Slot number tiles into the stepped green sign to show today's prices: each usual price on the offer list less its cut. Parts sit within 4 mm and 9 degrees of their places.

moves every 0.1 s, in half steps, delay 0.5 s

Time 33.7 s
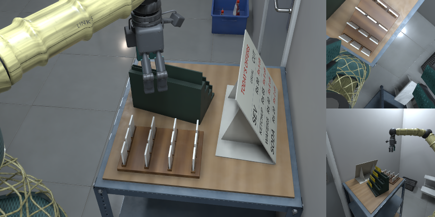C544 R485647427499600500518500402112e399595343

hold
R504500505500494500500
R513502510500486497500
R530506519498470494500
R546508529496454493500
R565512539495442491500e553522534
R580516547494434490500e563528543
R588518551492432488500e565528552
R589516555491432489500e563526559
R591516557491432489500e560528564
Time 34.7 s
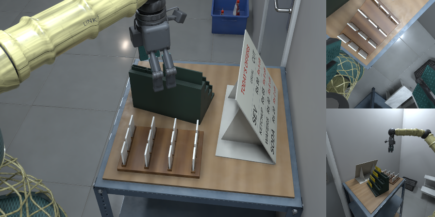C544 R489648430502600499534498406112e401596345

R592518555490432488500e559530566
R594518554487432488500e556532568
R591516554485432489500e554532572
R591516557484434490500e551538575
R592518555482434489500
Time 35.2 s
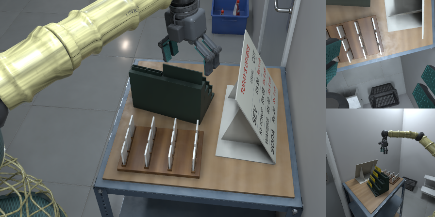C544 R512652443511599497582489444112e418602359

R591518554481434487500
R591516554480434488500
R581512549478436490500
R570512542479440491500e527540569
R550508531482452492500e520532548
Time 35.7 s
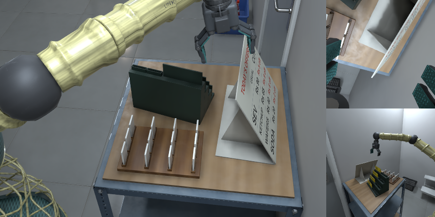C544 R536657458521598495598479505112e433612379

R534504518488468492500
R516500510495484494500
R504498505497494497500
hold
hold
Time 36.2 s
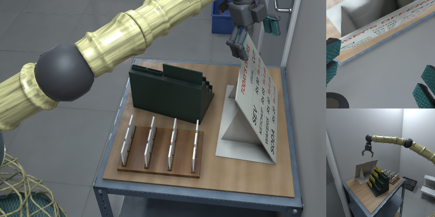C544 R558661471531595493575480562112e443622402

R498500501500500500500
R491502508497492503500
R482506518494482508500
R463512537488466513500
R448518553484452519500
R432522568483442523500e502508524
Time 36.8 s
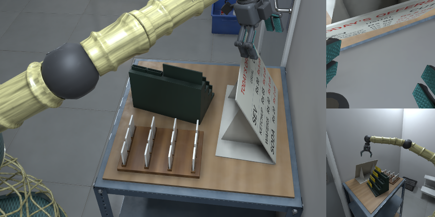C544 R561661473535594493567481571112e445625406

R423528579484438524500e505512530
R418530583485436526500e505512533
R419526580488436526500e504512536
R426524574491438526500e504516539
R437522562494442524500e508520538
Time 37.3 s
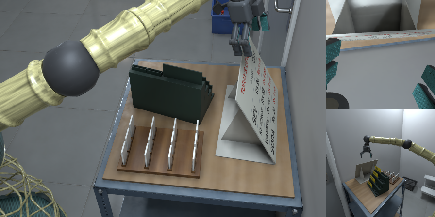C544 R552664481526596492545495589112e445625410

R458516544497458518500
R474508525499474511500
R488502510500488506500
hold
hold
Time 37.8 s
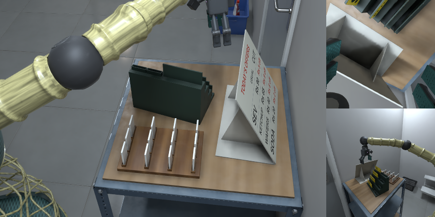C544 R533671500510599491491510599112e446628417

hold
R491496492499510498500
R481494484497520497500
R467488468499536493500
R453484451499552490500
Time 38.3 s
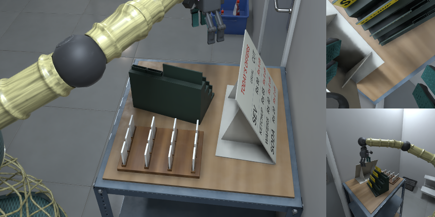C544 R526673507503600491468509594112e446630421

R437484435499562490500e476450410
R426488429499566490500e470452400
R421496423500568487500e461448399
R420500421500568487500e455448404
R418508423500568487500e452452413
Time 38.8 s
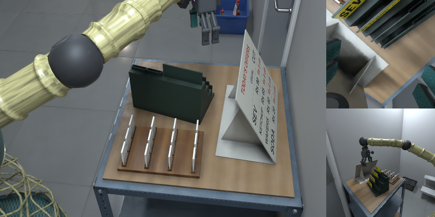C544 R523673503504599489483511598112e445626415

R421518426501566486500e450458419
R422530427501566486500e451464424
R420536429501568486500e451466431
R424544433503566485500e452470441
R427552436504566483500e453472448
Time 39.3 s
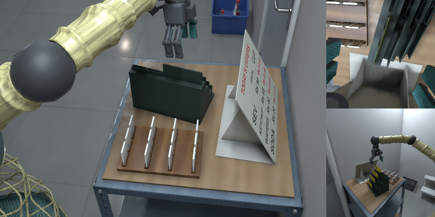C544 R501671482510598485550509586112e433609385

R430560439504566483500e458476457
R432566442504566483500e461478467
R437574448506566482500e466480476
R441574453506564479500e473482487
R451568461504560480500e479482497
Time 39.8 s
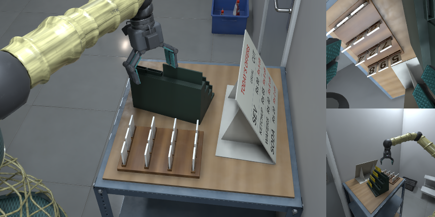C544 R482679464514597480589497546112e422602369

R460558468506556482500e485484507
R473540481505542488500
R484524490503524492500
R493512495500512497500
R499502498500504500500
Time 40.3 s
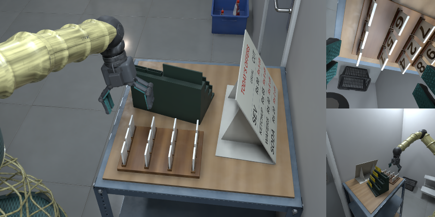C544 R465698449518595475597478486112e412595361

hold
hold
R509496492504494505460
R523492483508488509460
R545488467514478517460
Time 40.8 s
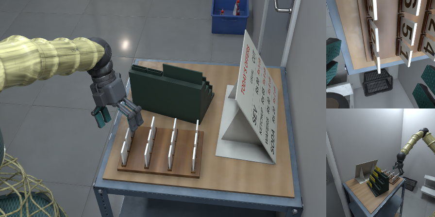C544 R458708443520594472584469455112e409592363

R564488455519468523460e512574397
R568502453524464525460e517590396
R559518458524466522464e518588413
R536526474519474516500
R518524490512484508500
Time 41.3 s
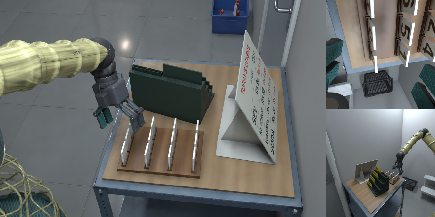C544 R460707442517595475586473457101e409595358

R506514498
R500504500500498500500
R498500501
R500500503500500500500
R498502501
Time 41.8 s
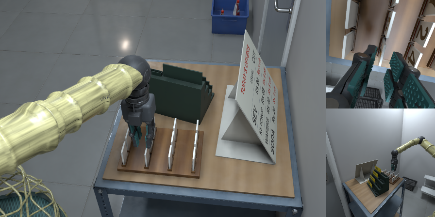C544 R475709431501600498598498482024e414615335

R498512501
R498522504
R498530504
R500532503
R500526500e509514498
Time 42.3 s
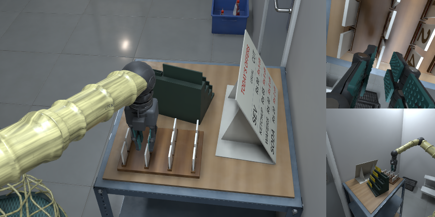C544 R476711431500600500599500485024e415618334

R500518500
R500510500
hold
hold
R498498501500500500476
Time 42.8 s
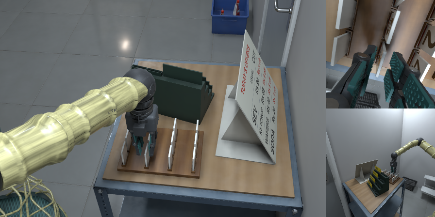C544 R476718431500600500599500485024e416619335

hold
hold
hold
hold
hold
hold
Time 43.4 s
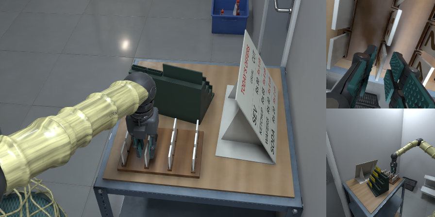C544 R476720431500600500599500485021e417620335

hold
R500488500
R500470500
R498444501
R498424504e480480496
R499410514500502500500e483474504
R501408528500508500500e487464522
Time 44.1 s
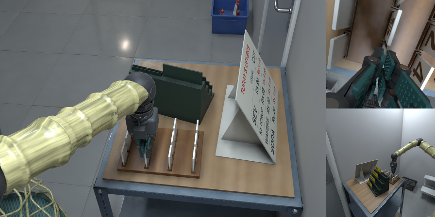C544 R476719431500600500599500485004e417620335

R503412558500520500500e497450552
R502420585498534501500e507442579
R503428602498544501500e511438596
R506438608500550500500e509442603
R507446613502552499500e506446608
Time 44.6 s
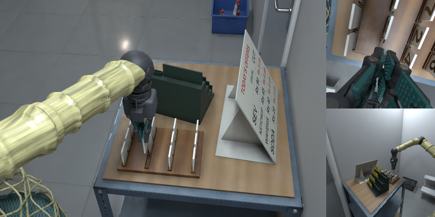C544 R476701433500600500599500484004e413615334

R507452615502554499500e504452612
R509458618502554499500e504458615
R512466619502552499500e505464620
R516480620502552499500e506474624
R520494619502554499500e509486624
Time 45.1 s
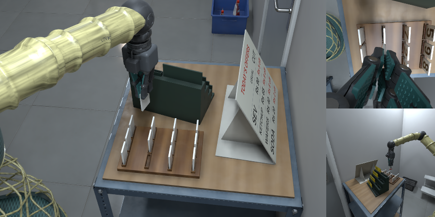C544 R477681457500600499586500449004e414600355

R528518613502554499500
R535544602503554500500
R540572587503554500500
R544590570502552499500e528538594
R543604553502552499500e531544579
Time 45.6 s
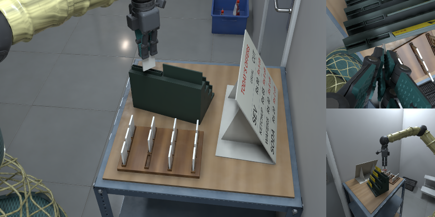C544 R480673490500600499550499413004e415589388

R538610538502552499500e527542569
R526606525500552497500e521536558
R516594513500546497500
R508568503502534499500
R503542497502522499500
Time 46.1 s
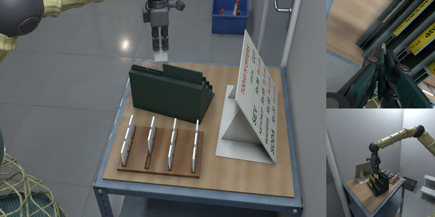C544 R490689514499600499502499400004e421594420

R499520496500510500500
R499506498
hold
hold
R502506499
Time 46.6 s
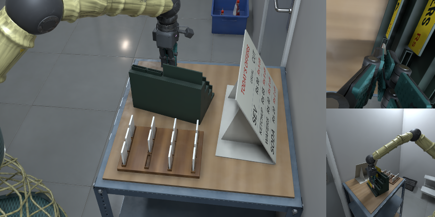C544 R495713520500600500461500408004e426604435

R503512497
R503516497
R502518499
R500518500
R500516500
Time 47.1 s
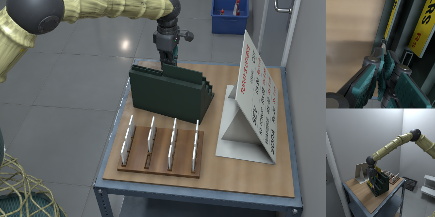C544 R495714519500600500460500408004e426604436

R500514500
R499512498
hold
hold
R500504500500500500510
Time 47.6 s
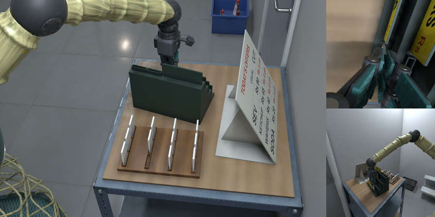C544 R496719519500600500460500408004e427606437

R500502500500500500508
R500502500
hold
R498492501
R500480500
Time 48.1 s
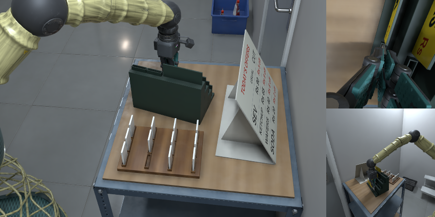C544 R496720519500600500460500408007e427606437

R500460497e494488487
R502434490e489478478
R510414475e483470467
R517400459e479466457
R520396443500496500500e481466447
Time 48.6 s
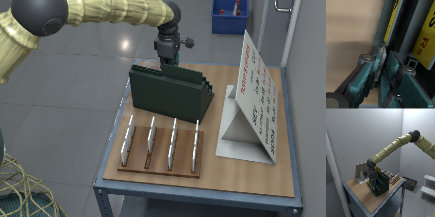C544 R496720519500600500460500408014e427606437

R524398432498490501500e485470439
R526406423498478501510e491478431
R527418414498462501500e496486419
R526436401500446500500e503494405
R523458391500438500500e505504395
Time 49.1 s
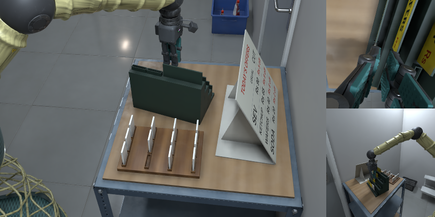C544 R498699512500600500460500408014e423599430

R519484384498434501500e509514390
R516510381497434500500e510522389
R512532382497434500500e510528389
R510546386498434501500e510536392
R509556390500432500500e508544396
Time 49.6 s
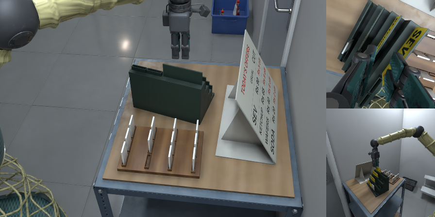C544 R505677489500600501493501400024e421594408

R507564394500432500500e505548398
R502568398497432500500e505552404
R502572401497434500500e503556408
R503574411500436500500
R503574426500438500500
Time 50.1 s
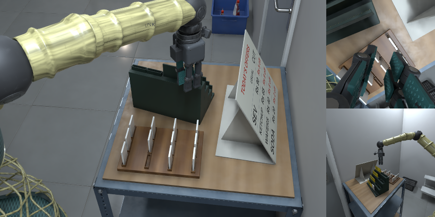C544 R509683457500600500553500415024e424600378

R501562452499450498500
R499544480497464500500
R499524496498480501500
hold
hold
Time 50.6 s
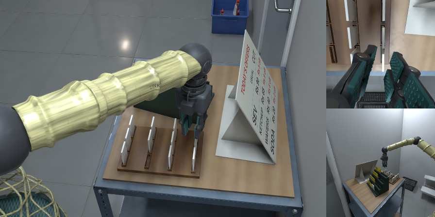C544 R510703431500600501593500463024e425615352

hold
hold
hold
hold
R500498503
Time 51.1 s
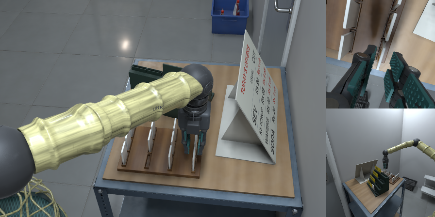C544 R510711426500600500599500485024e426621346

hold
hold
R498500501
R500502500
R500512497e503510492
R499524496e505514490
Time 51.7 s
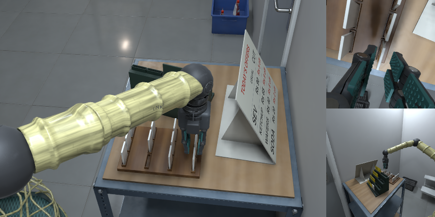C544 R510711426500600500599500485024e426621346

R500532497e506514495
R500532500
R498526501
R498518501
R500508500
hold
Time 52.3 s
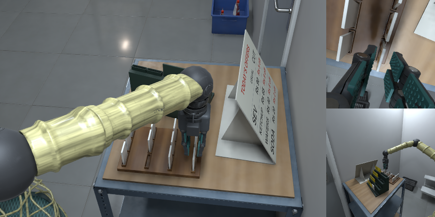C544 R510714426500600500599500485024e427623345

R500498500499500498476
hold
hold
hold
hold
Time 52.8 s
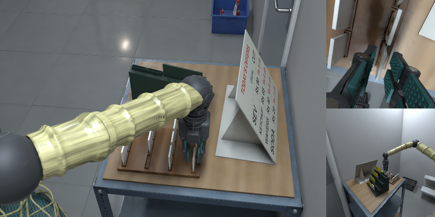C544 R510720426500600500599500485024e428625346

hold
hold
hold
R500500500
hold
hold
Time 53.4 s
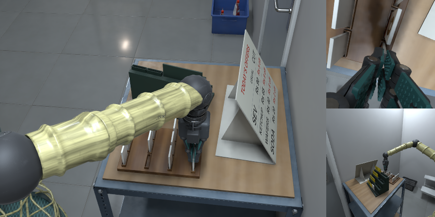C544 R510720426500600500599500485004e428625346

R500488500
R500470500
R498442501
R495420504e482476497
R490408519500508500500e481470506
R483408538501516502500e483458523
R474408562500528500500e484446540
R465410580500538500500e485440553
R459416590500542500500e484440564
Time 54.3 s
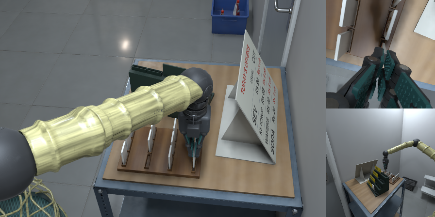C544 R511711425500600500599500485004e427622346

R460422595501544502500e483440570
R461428599501546502500e483444575
R459432603500546500500e482446581
R458440607500546500500e482450587
R460448610501546502500e483452591
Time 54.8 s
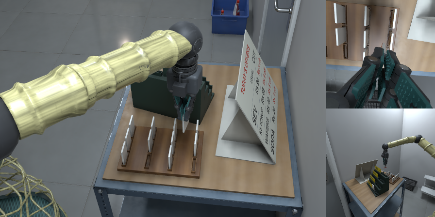C544 R503684442501600500591499458004e421606356

R463466616501546502500e487460598
R466482621500546500500e488468603
R471506623500544500500e493480606
R476526620502544499500e497490608
R484550614503546500500e502500607
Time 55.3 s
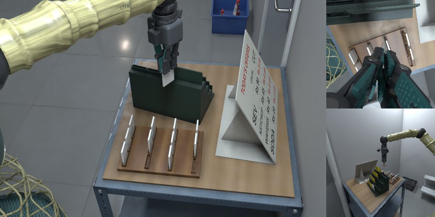C544 R493668467500600500568499426004e416594374

R489568607503546500500e505510604
R491584594502546499500e509518597
R495596580502546499500
R496608564502546499500
R499616545502544499500
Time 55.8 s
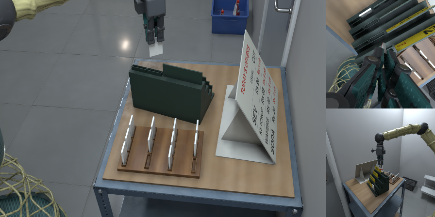C544 R485669500500600499531499405004e414587403

R501612526502542499500e514530554
R501600510502540499500e514526538
R500572500502530499500
R500542497502518499500
R499518498500508500500
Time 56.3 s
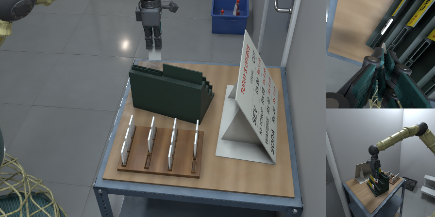C544 R483694522500600499487499401004e415592430

hold
hold
hold
R499506498
R500512500
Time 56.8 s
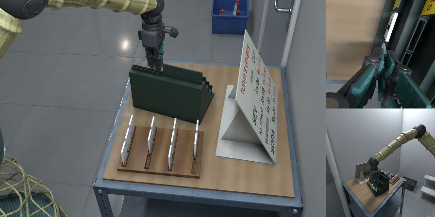C544 R483713524500600500461500408004e418598441

R500516500
R500518500
R500518500
R500516500
R500514500
R500512500
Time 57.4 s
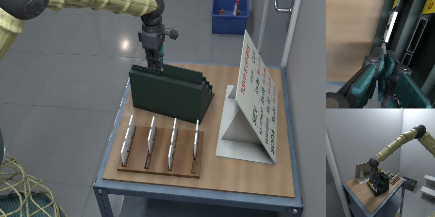C544 R483715524500600500461500408004e418598442

hold
hold
R500504500500500500510
R500502500500500500508
hold
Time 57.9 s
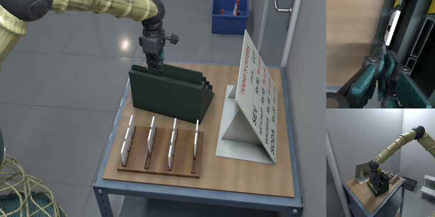C544 R483720524500600500461500408004e420600443

hold
R498492501
R500482500
R500460500
R499434498500496500500e485476479
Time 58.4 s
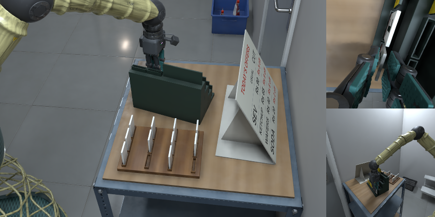C544 R483721524499600500461500408015e420600443

R496412493500484500500e484472463
R494400481500468500500e484468448
R487402464500452500500e487468429
R481416440500438500500e492470407
R474436417500432500510e496474388
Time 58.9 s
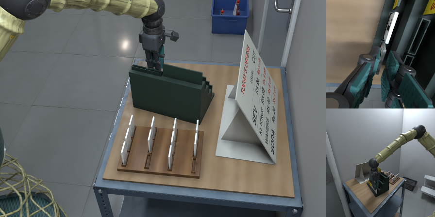C544 R483712524500600500462500408014e418597441

R468454398498432501500e494478373
R463472389498430501500e495488365
R462490385498430501500e495500362
R464512384498430501500e501514365
R463534386498430501500e505526370
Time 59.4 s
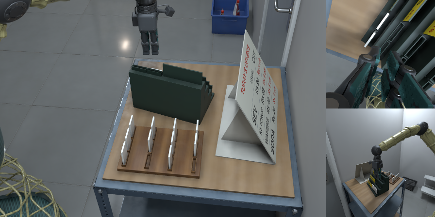C544 R480690514500600500501500400014e415590425

R467554397498430501500e511538383
R469572405498430501500e517548394
R474582420497432500500e522554412
R481582437497436500500e525554431
R486568459498448501500e525546455
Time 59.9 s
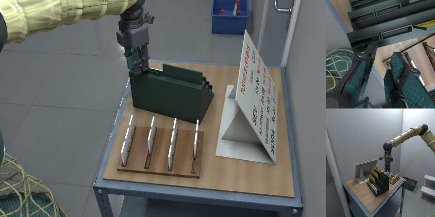C544 R470687484501600501562500422024e413588389

R493546482498466501500e519532479
R496526495498482501500
R498510501500492500500
R500502500500498500500
hold
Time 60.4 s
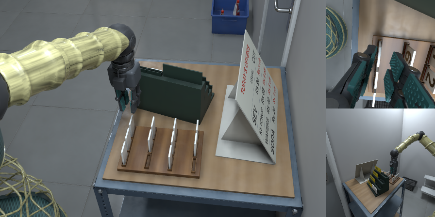C544 R463706462501600500596500473024e418600362

hold
R500510503
R500524503
R501532502
R501532502
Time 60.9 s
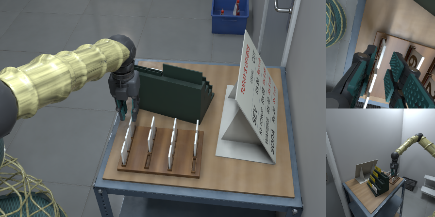C544 R463711461500600500599500485024e420605359

R500526500
R500518500
hold
R498502501
R498500501500502500476
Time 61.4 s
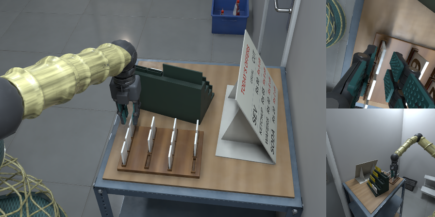C544 R463717461500600500599500485024e423606361

hold
R500500500500500500500
hold
hold
hold
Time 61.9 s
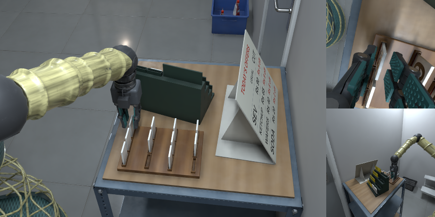C544 R463720461500600500599500484023e423607362

R500486500
R500468500e492494491
R498442501e483486486
R500418503500502500500e471476488
R508398512500512500500e466466500
R515388527500526500500e470458520
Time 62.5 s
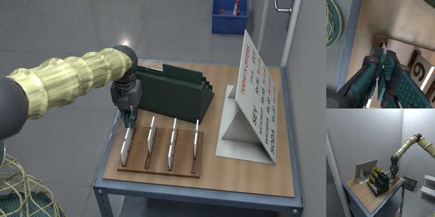C544 R463720461500600500599500485004e423607361

R529392546498546501500e476452552
R542402564498562501500e482450581
R550414581500570500500e489452601
R555424589499574498500e494458613
R556444594500574500500
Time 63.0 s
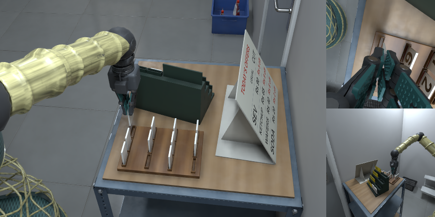C544 R464702462500600501598500481004e417602359

R558466595502574499500
R554498594500574497500
R548530587500574497500e514508617
R541568578502572499500
R533594564502572499500
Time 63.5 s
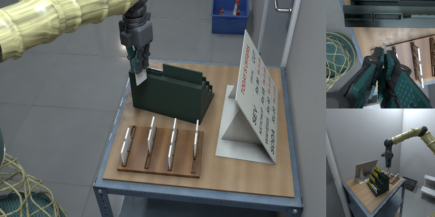C544 R476675482499600499568500426004e413588388

R522604541502570499500
R508598522500566497500e505516559
R502574506500550497500
R502546499502530499500
R500520497502514499500
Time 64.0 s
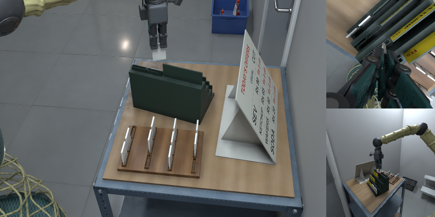C544 R488679504499600499512500401004e416589413

hold
hold
hold
R498506501
R497512503
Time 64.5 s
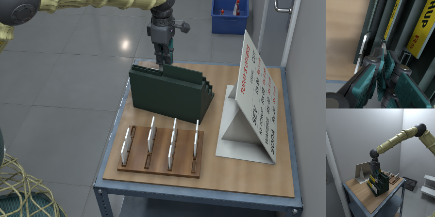C544 R492700510500600500462500408004e417593428

R497518503
R498518501
R500518500
R500518500
R500516500
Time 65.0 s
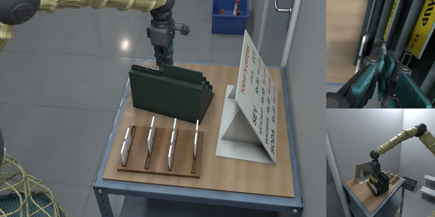C544 R491702510500600500460500408004e417593429

R500512500
hold
hold
R499502498500500500510
R500502500498500501508
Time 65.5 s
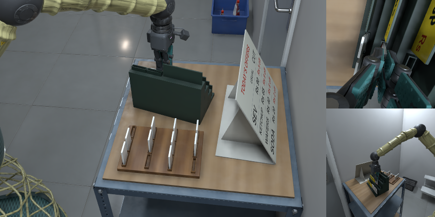C544 R491706510500600500460500408004e418595430

hold
R498500501
R498496501
R500486500
R500470500
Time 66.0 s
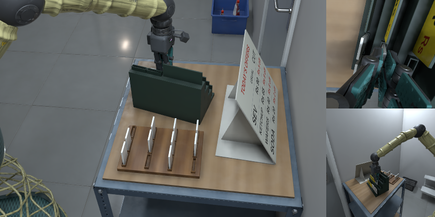C544 R491708510500600500460500408015e419595430

R499446498502496499500e489484481
R499422496500492500500e485478473
R499406483500480500500e483476462
R498404467500464500500e486476444
R499416438500452500500e491480418
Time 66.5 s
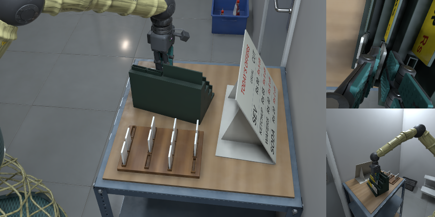C544 R491705510500600499460499408014e418594430

R500432413500444500510e495486399
R500456392498440501500e499494385
R499474382498440501500e498502378
R501496378498440501500e500512374
R500512377498440501500e504524375
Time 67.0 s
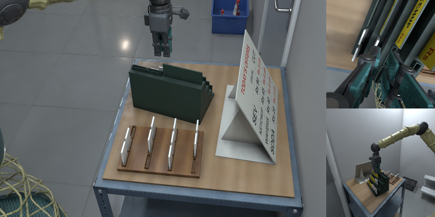C544 R491684505501600500480500402014e415589421

R502532380498440501500e505532380
R503548384498440501500e506542387
R504562391498440501500e510550394
R505570398497440500500e509554400
R506576403499440498500
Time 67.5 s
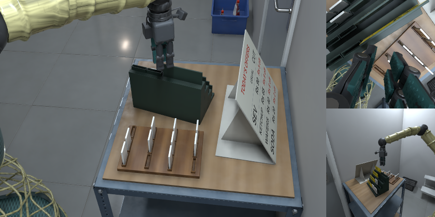C544 R491676475501600500535500406024e414588390

R504582410500442500500
R505580422498444501500
R505572441497448500500e510554444
R503554466499462498500
R498536486500476500500
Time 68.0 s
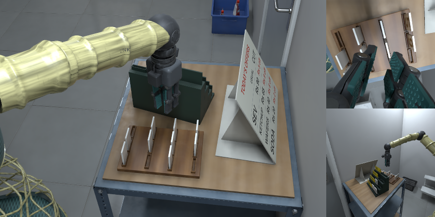C544 R492691444500600500580500440024e416600359

R499516498500488500500
hold
hold
hold
R498512501
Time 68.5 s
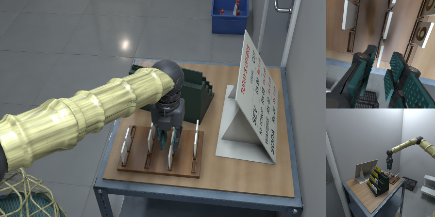C544 R493710428500600501598500481024e418614342

R498524501
R498532501
R498532501
R498524501e508512501
R501516502e507510499
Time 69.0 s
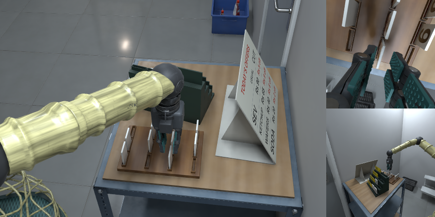C544 R493711428500600501599500484024e419616341

R500508500e504504499
Re501500502
R498500501
R498500501499500498476
hold
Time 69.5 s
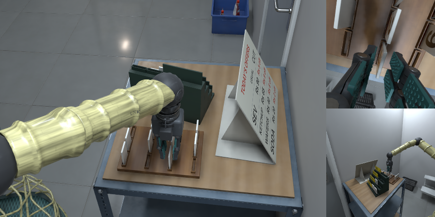C544 R493719428500600500599500484024e421618342

hold
hold
hold
hold
R501486502
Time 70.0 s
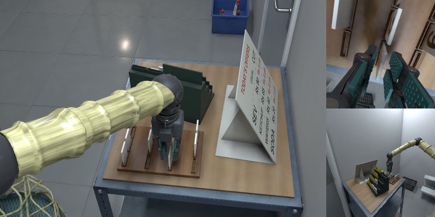C544 R493720428501600500599499484014e421618342

R501468502
R498440501e485486495
R497420505e479478494
R494410518501510502500e479466510
R490414538500520503500e483458530
R482420568498534501500e489448554
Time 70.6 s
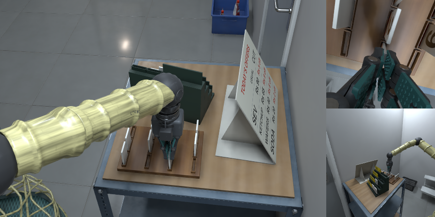C544 R493717428500600500599500484004e420617342

R477426593500546500500e491438576
R473434607500554500500e493436590
R470440613500556500500e493440596
R470448615500556500500e491444600
R471450617501556502500e486448604
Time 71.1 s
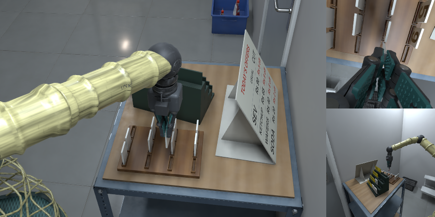C544 R492697434500600500596500474004e416610344

R471458620503556500500e483452609
R472464621502556499500e483458612
R473472623500556500500e484466616
R476486623500556500500e484474619
R481508616503556500500
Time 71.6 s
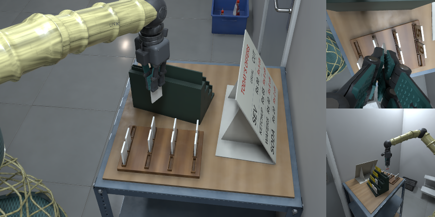C544 R483679466500600499567500426004e412591374

R488530603503556500500
R498562581502556499500
R508588562502554499500e509518587
R514600541502552499500e516524571
R515596524502548499500e514522559
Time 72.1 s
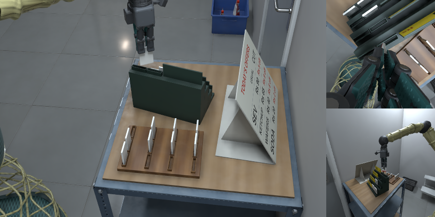C544 R477673496500600499526499403004e409583400

R509570511502538499500
R505544503502524499500
R502520499
R500506497500502500500
hold
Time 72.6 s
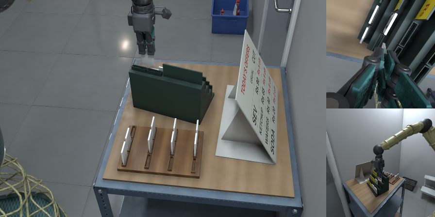C544 R478693514500600499475499403004e409585427

hold
R502506499500502500500
R502512499
R500516500
R500518500
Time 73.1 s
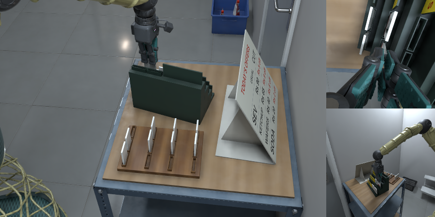C544 R478701515500600500461500408004e410588433

R500518500
R500518500
R500516500
R500512500
R500506500
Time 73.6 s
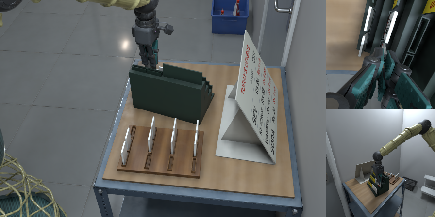C544 R479704515500600500460500408004e410588434

hold
hold
R500504500500500500510
R500504500500500500508
hold
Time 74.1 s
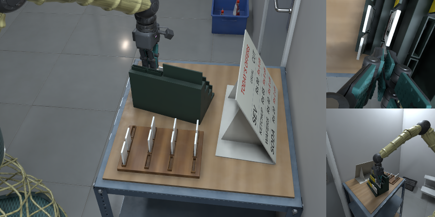C544 R479708515500600500460500408004e412590435

hold
R500490500
R500478500
R503456495500498500500e492488481
R505434485500492500500e490484467
R514414467500478500500e492480444
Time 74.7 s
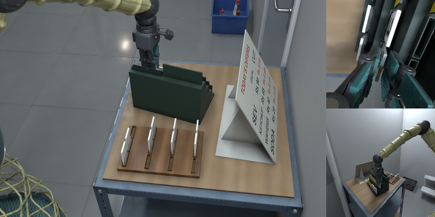C544 R479708515500600500460500408014e412590435

R523404444500460500500e501484421
R534408423500446500500e510492404
R544418410498438501500e518502398
R552436403498434501510e525514397
R558458395500434500500e529526396
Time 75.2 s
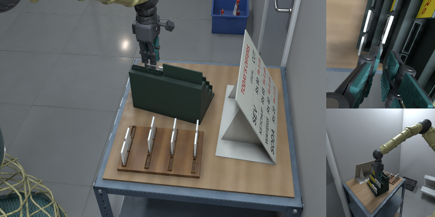C544 R480697513500600500464500407014e410588431

R562486391500434500500e536536401
R565514392497434500500e540546408
R566538396497434500500e543554415
R563558404499434498500e544562423
R556576415499434498500e542564432
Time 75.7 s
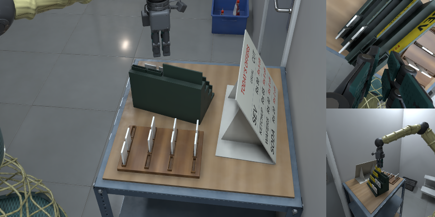C544 R493675487500600501524501403025e414588400

R545592430499434498500e541568444
R532600451499434498500e540566455
R518602474499436498500e538562470
R506586492499448498500e530548482
R500560500500464500500
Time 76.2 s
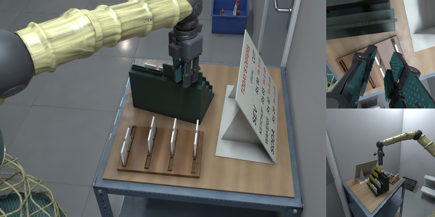C544 R510686460500600500576500435024e426603377

R498530501500480500500
hold
hold
hold
hold
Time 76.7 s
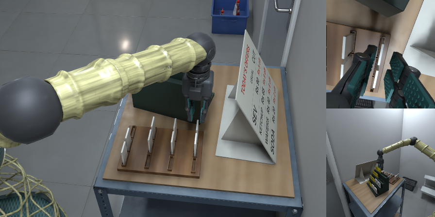C544 R515709453500600500598500479024e434616370

R501512502
R501524502
R501534502
R500534500
R500526500
R498516501
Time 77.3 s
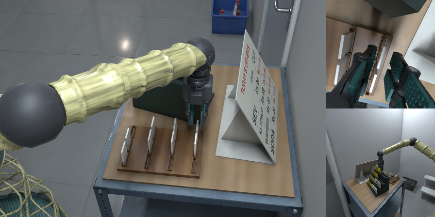C544 R515711453500600500599500484024e435618369

R498508501
hold
hold
R500498500500498500476
hold
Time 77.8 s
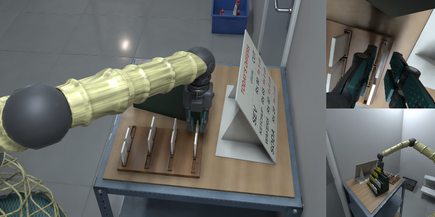C544 R515719453500600500599500484024e437621370

R498500501500500500500
hold
hold
hold
hold
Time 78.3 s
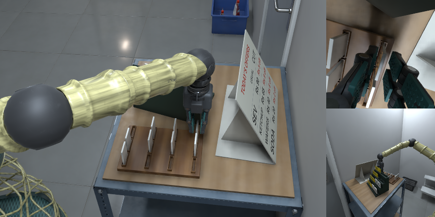C544 R515720453500600500599500485012e437621370

hold
R500486500e499500496
R500468500e495494494
R498438501e486480496
R495412504500504500500e479468500
R486390515500514500500e470452508
R472382526500528500500e463440518
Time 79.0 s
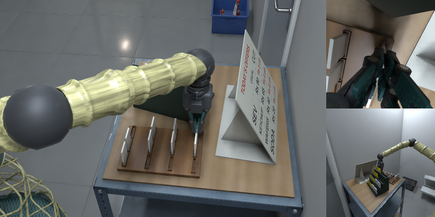C544 R515719453500600500599500485004e437621370

R459384541498548501500e458432531
R449388551498564501500e453428543
R445396562498570501500e449426554
R445404571500572500500e448428563
R444422585500572500500e452436576
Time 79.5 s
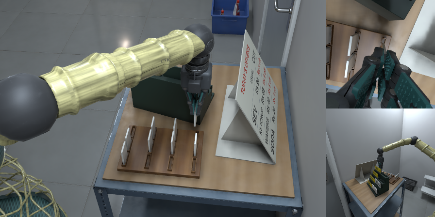C544 R513698455500600501597500477004e433614370

R447444598501572502500e458446589
R453478606501572502500e467458600
R460510608501572502500e474470601
R470542588500572500500e483482594
R482564565502572499500e485490581
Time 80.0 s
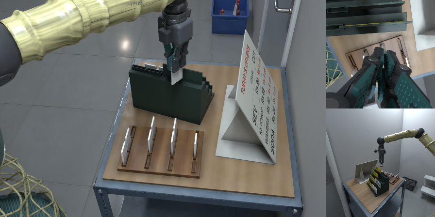C544 R499670471501600500567499425004e419595382

R490584538503570500500e489498564
R494592518503564500500e495502552
R498574504500548500500e499504535
R500546500500532500500e500502521
R499520498e499500508
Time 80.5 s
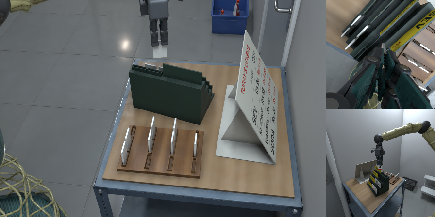C544 R488671497500600499505499400004e410584408

R499504498500504500500e498498501
Re499500498
R500500500
hold
R500506500
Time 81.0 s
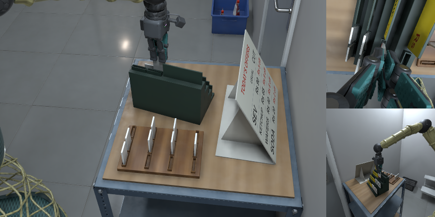C544 R487689501499600500460500408004e409585421

R502510499
R503516500
R500518500
R498518501
R500516500
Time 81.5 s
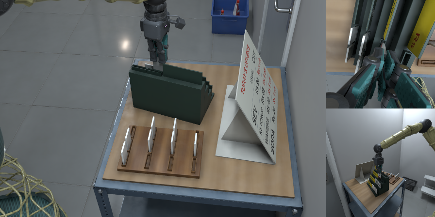C544 R487689501499600500460500408004e409585421

R500514500
R500512500
hold
hold
R500504500500500500510
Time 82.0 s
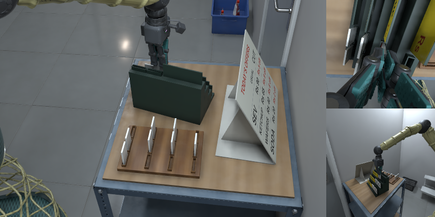C544 R487694501499600500460500408004e410586422

R500504500500500500508
R500502500
hold
R500494500
R500486500
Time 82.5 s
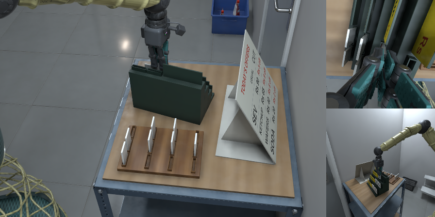C544 R487695501500600500460500408006e411586423

R500472500500498500500
R499454498500496500500e490490485
R499444490500486500500e491488471
R500444479500470500500e495490457
R502450456500454500500e502496435
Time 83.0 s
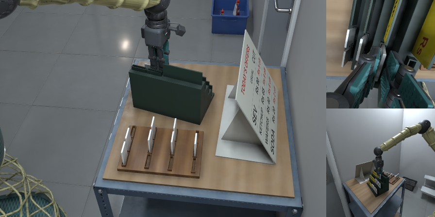C544 R487695500500600500460500408014e411586423

R505458432500442500500e507500410
R507472415500434500510e511508396
R509490408500430500500e517518394
R512512413498430501500e522528400
R516534420497430500500e528538410
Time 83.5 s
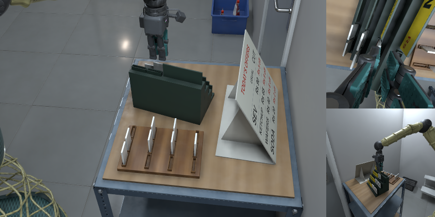C544 R488682497500600500475500403014e409584417

R520554428497430500500
R524570435500430500500
R523580444500430500500
R522586452498430501500e544564444
R517582464499432498500e542562454
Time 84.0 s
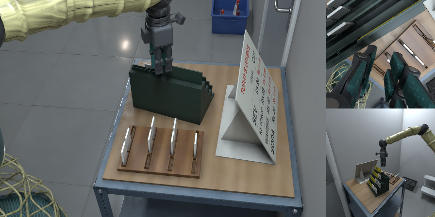C544 R490679474500600500538500407024e413587390

R513574476499436498500e535556464
R507554486500448500500
R502536496500464500500
R500518500500480500500
hold
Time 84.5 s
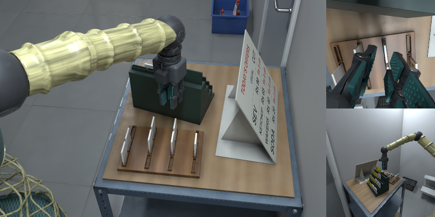C544 R496700459500600500587500451024e423602371

hold
hold
R500512500500498500500
R500524500
R500532500
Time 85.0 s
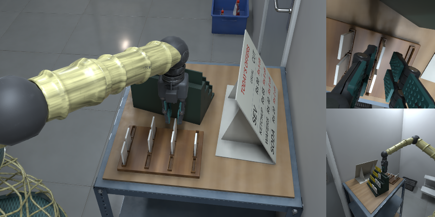C544 R498711456500600500599500485024e429612366

R500532503
R498526501
R500518500
R500508500
hold
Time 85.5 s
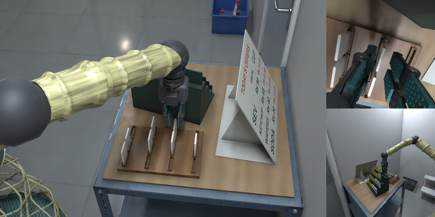C544 R498715456500600500599500485024e430613366

R500500500499500498476
R500500500
hold
hold
hold
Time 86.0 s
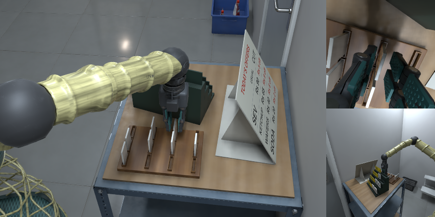C544 R498720456500600500599500485024e432615367

hold
R498486501e498502491
R498468501e494496490
R500442500
R497420503500502500500
R490404513500512500500
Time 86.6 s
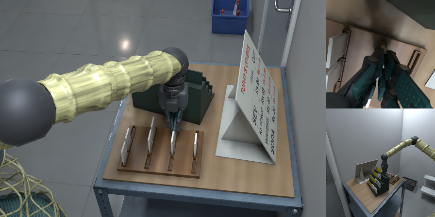C544 R498720456500600500599500485005e432614367

R479400528500526500500e467454517
R463404550501546502500
R451410568501562502500
R443418581498570501500
R438426587498572501500e450430580
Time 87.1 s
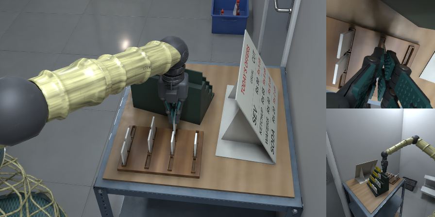C544 R497706456500600500599500484004e427608366

R438436590500572500500e451438581
R442444592501574502500
R449462594501574502500
R460482589500574500500
R481514577502574499500e471478593
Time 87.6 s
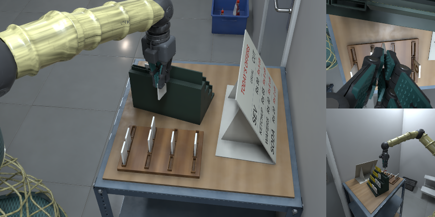C544 R487683470500600500582500443004e417594377

R499540561503572500500
R514566544503570500500
R519578534502566499500
R511564519500548500500
R505542506500530500500
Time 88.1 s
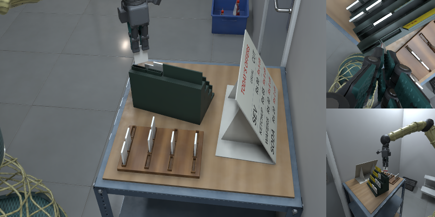C544 R473671494500600499526499403004e403579403

R502518496502516499500
R500504497
hold
hold
R500506500500498500500
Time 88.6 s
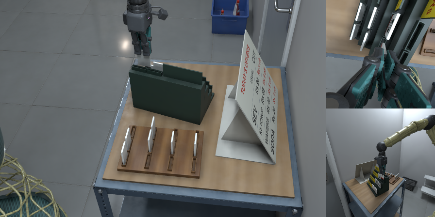C544 R475687506500600499466499406004e401580424

R497512500e509506495
R497516500
R498518501
R498518501
R500518500
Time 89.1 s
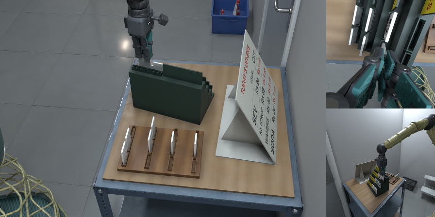C544 R475689506500600500460500408004e401580426

R500514500
R500512500
hold
hold
R500504500500500500510
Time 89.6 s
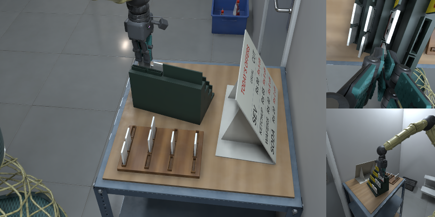C544 R475693506500600500460500408004e402581426

R500504500500500500508
hold
hold
R498494501
R498482501
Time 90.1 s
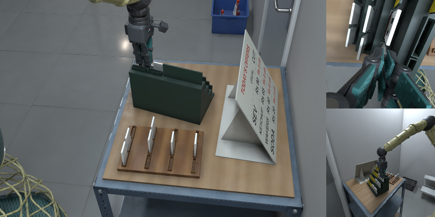C544 R475695506500600500460500408004e403581427

R497466497500496500500
R498450491500494500500
R492444472500482500500
R484446448500466500500e489482425
R478462422498450501500e495488396
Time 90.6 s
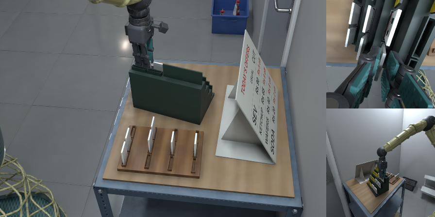C544 R475695506500600500460500408014e403581426

R475480400498438501500e500496377
R475504390500434500510e503506368
R475520387500432500500e506516366
R476532389497430500500e510526370
R477540390497430500500
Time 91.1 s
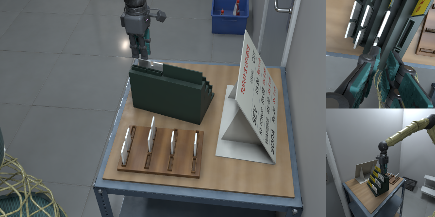C544 R473683500500600500474500403014e400577417

R479544392498432501500
R479548392498432501500e507552376
R480552396498432501500e505558380
R482558399497432500500e503562387
R484562414497434500500
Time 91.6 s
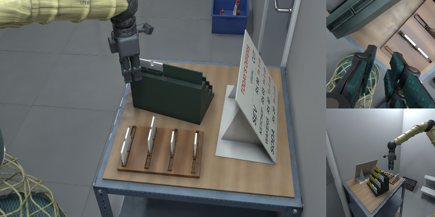C544 R466685471501600500535500406024e400580382

R488562437498436501500
R493554464498448501500
R495540485497466500500
R499522498499482498500
R498508501500492500500e507512496
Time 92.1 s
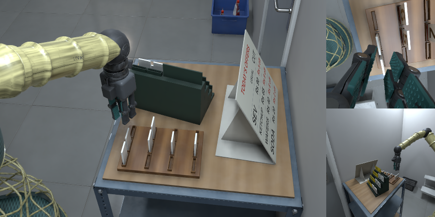C544 R461698443501600501584500446024e402594348

R498502501e505508496
hold
hold
R498512504
R498524504500502500500
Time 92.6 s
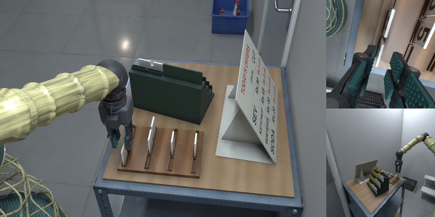C544 R459711433500600500599500485024e405605337

R500532503
R498532501
R498526501
R500518500
R500508500
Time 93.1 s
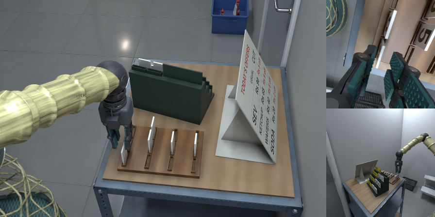C544 R459712433500600500599500486024e406605337

hold
hold
R501500502500500500476
hold
hold
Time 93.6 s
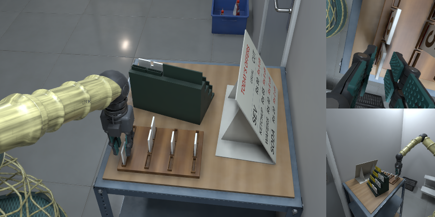C544 R459720434500600500599500485024e409606339

hold
hold
hold
R498488501e496500495
R498472501e488496492
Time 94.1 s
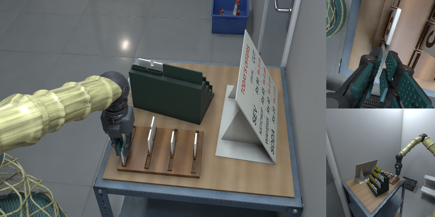C544 R459720434500600500599500485005e409606339

R499448498e478490490
R500428503500502500500e471482491
R503414513500512500500e473472505
R509408526498524501500e478462524
R520410551498542501500e488448557
R528416573500558500500e495438586
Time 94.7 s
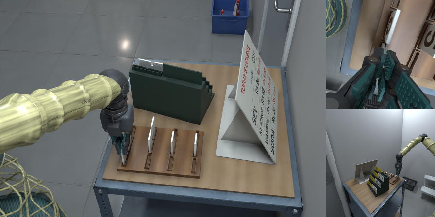C544 R459716434500600500599500485004e406605337

R534422586500570500500e496434606
R537428592500574500500e497440613
R538434594500574500500e498448618
R541438597502574499500e495454620
R540444600502572499500e495462623
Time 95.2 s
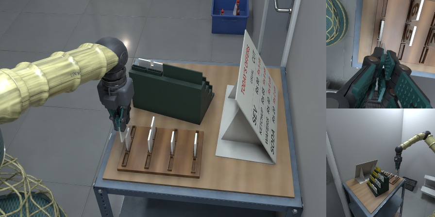C544 R461695439500600500594500467004e401597343

R540450600502574499500e497470626
R541468597502574499500e499480625
R538490588502574499500e501490618
R532518568502570499500e501498602
R523538549502564499500e501500584
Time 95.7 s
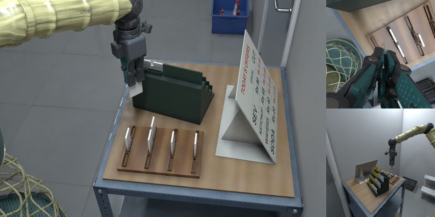C544 R471675464500600500552500415004e400582374

R512542526502550499500e501502557
R505532509500532500500e499502530
R500518500500514500500e499500511
Re500500503
R500500500
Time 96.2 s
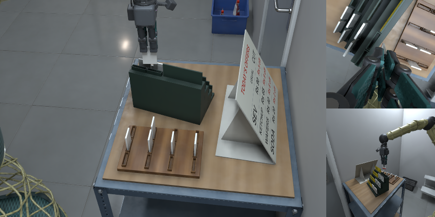C544 R482671489500600500480500402004e400577411

hold
hold
R499506498500502500500
R499512496
R500516497
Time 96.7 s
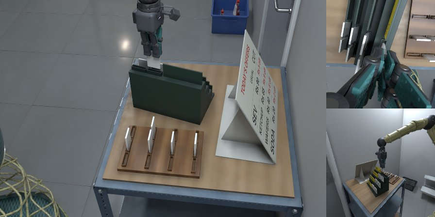C544 R483677492500600500461500408004e400577415

R500516500
R500518500
R500516500
R500514500
R500512500
hold
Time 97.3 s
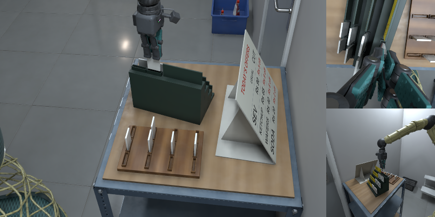C544 R483679491500600500460500408004e400578415

hold
hold
hold
R500502500500500500510
R500502500500500500508
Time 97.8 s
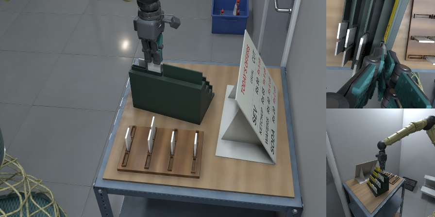C544 R483683491500600500460500408004e402579416

hold
hold
R497494500
R498486501
R499474498
R499462496500498500500e493492485
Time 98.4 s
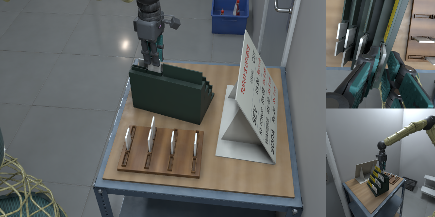C544 R483683491500600500460500408014e402579416

R497456484500486500500e492492470
R495456467500470500500e494494450
R492470451500454500500e501500431
R493488440500442500500e510508413
R493512430500434500510e516516405
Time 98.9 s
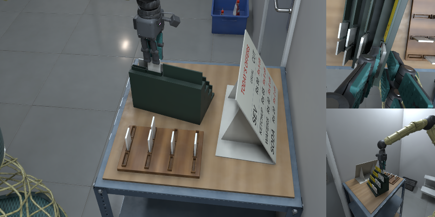C544 R483680491500600500460500408014e400578416

R492534423500430500500e522524400
R489552420498430501500e526532399
R491562421497430500500e527540403
R493568427499430498500
R493572430500430500500
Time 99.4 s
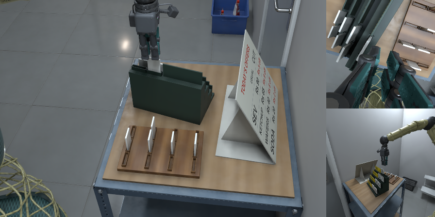C544 R482672481500600500492500400014e400577400

R492574433498430501500
R494578437498430501500e529558423
R495576451500432500500e529560433
R497568469500436500500e529554451
R498552486499446498500e526540472
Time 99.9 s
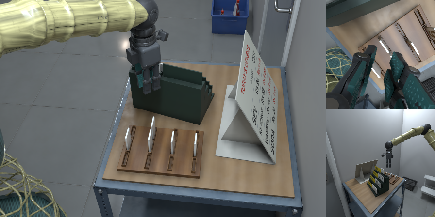C544 R479688458501600500560500420024e408589369

R499534496499464498500e518526487
R497518500500480500500
R498506501500492500500
hold
hold
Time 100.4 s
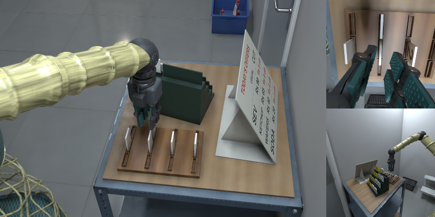C544 R478707445500600501596500472024e416603353

R500512500
R500524500
R501532502
R501532502
R498526501
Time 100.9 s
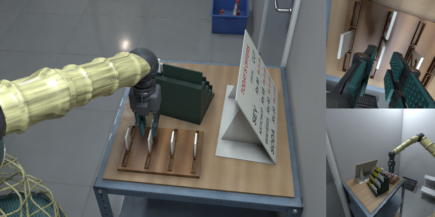C544 R478711445500600500599500485024e417605352

R498518501
hold
hold
R500500500500500500476
hold
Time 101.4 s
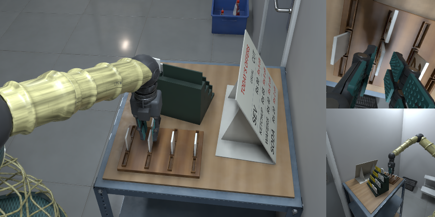C544 R478717445500600500599500484024e419607354

hold
hold
hold
hold
R498488501e498500494
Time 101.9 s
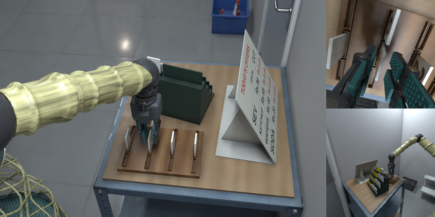C544 R478720445500600500599500484010e420607354

R498472501e492496491
R498450501e484488490
R498430501e475480492
R497412508500510500500e469468500
R491402521500522500500e466458516
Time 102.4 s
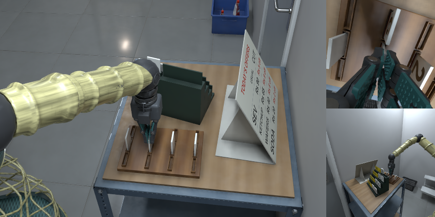C544 R478720445500600500599500484004e420607354

R485400544498542501500e466444540
R478404564498560501500e462434564
R474412577498570501500e460430579
R471418583500572500500e458432586
R472424587500574500500e456434593
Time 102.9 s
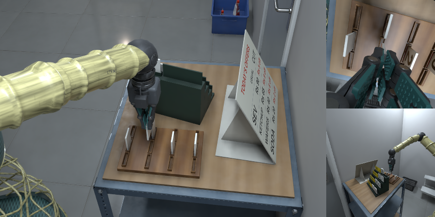C544 R478702446501600501598500479004e415603352

R475430590501574502500
R478442595501574502500
R487454595502576499500
R498480586502574499500e472474608
R507506576502574499500e484486601
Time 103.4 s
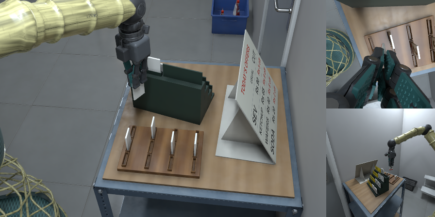C544 R471678464500600500570499428004e404586370

R517534559501572502500
R519546544502566499500
R512544524502550499500
R504532507502532499500
R500516500502514499500
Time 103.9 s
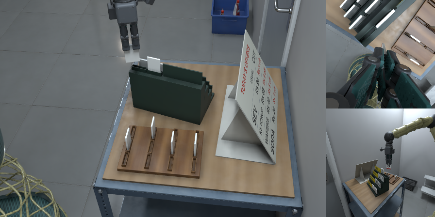C544 R468666489500600499506499400004e393573399

R500506497500504500500
hold
hold
R500506500500498500500
R499512498500496500500
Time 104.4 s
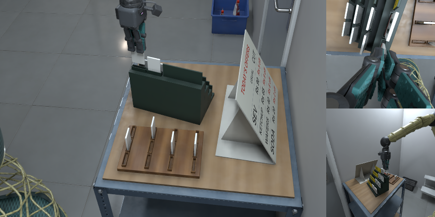C544 R471676497500600500460500408004e391573419

R500516500
R500516500
R500516500
R500516500
R500514500
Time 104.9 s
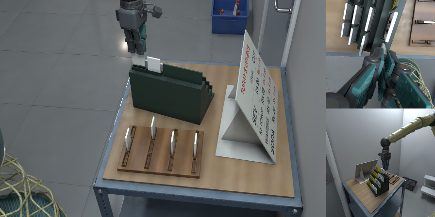C544 R471678497500600500461500408004e392573419

R500512500
hold
hold
R498502501500500500510
R498502501500500500508
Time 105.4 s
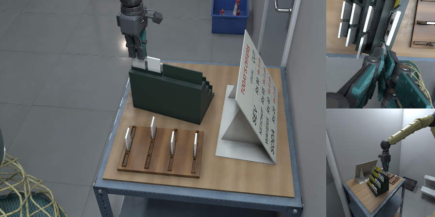C544 R471682497500600500461500408004e393574420

hold
hold
R499498498
R500488500e501500492
R498474501
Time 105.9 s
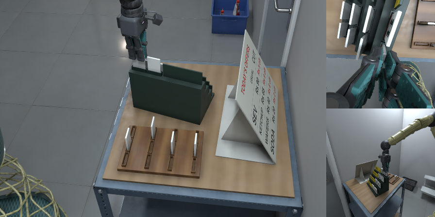C544 R471683497500600500461500408015e393574420

R499454508
R498436520500500500540
R498424544500500500540
R498422565500500500540e493502535
R496434575498500501540e498506544
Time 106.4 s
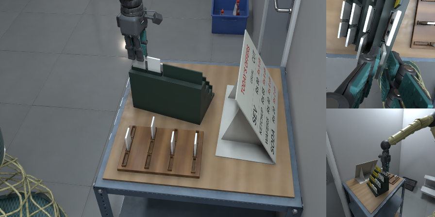C544 R471681497500600500461500408014e393574420

R496450569500500500540e501508544
R497468552500500500540
R499482533500500500518
R500492516
hold
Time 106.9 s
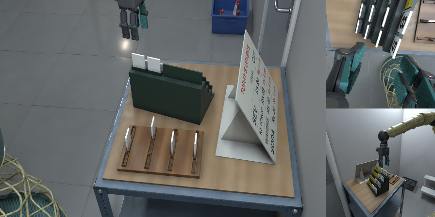C544 R470663507500600500461500408061e389572423

hold
hold
hold
hold
hold
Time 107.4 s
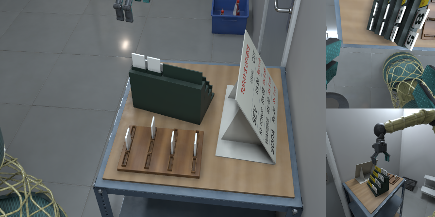C544 R470657517500600499461499408112e389574431

hold
hold
hold
hold
hold
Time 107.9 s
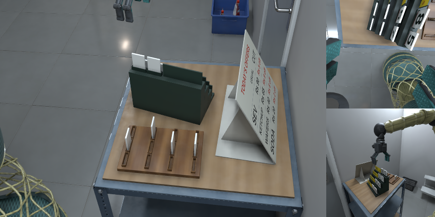C544 R470657517500600500461500408112e389574431

hold
hold
hold
hold
hold
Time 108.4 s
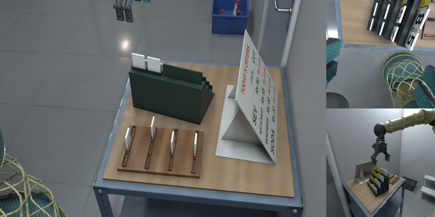C544 R470657517500600500461500408112e389574431

done
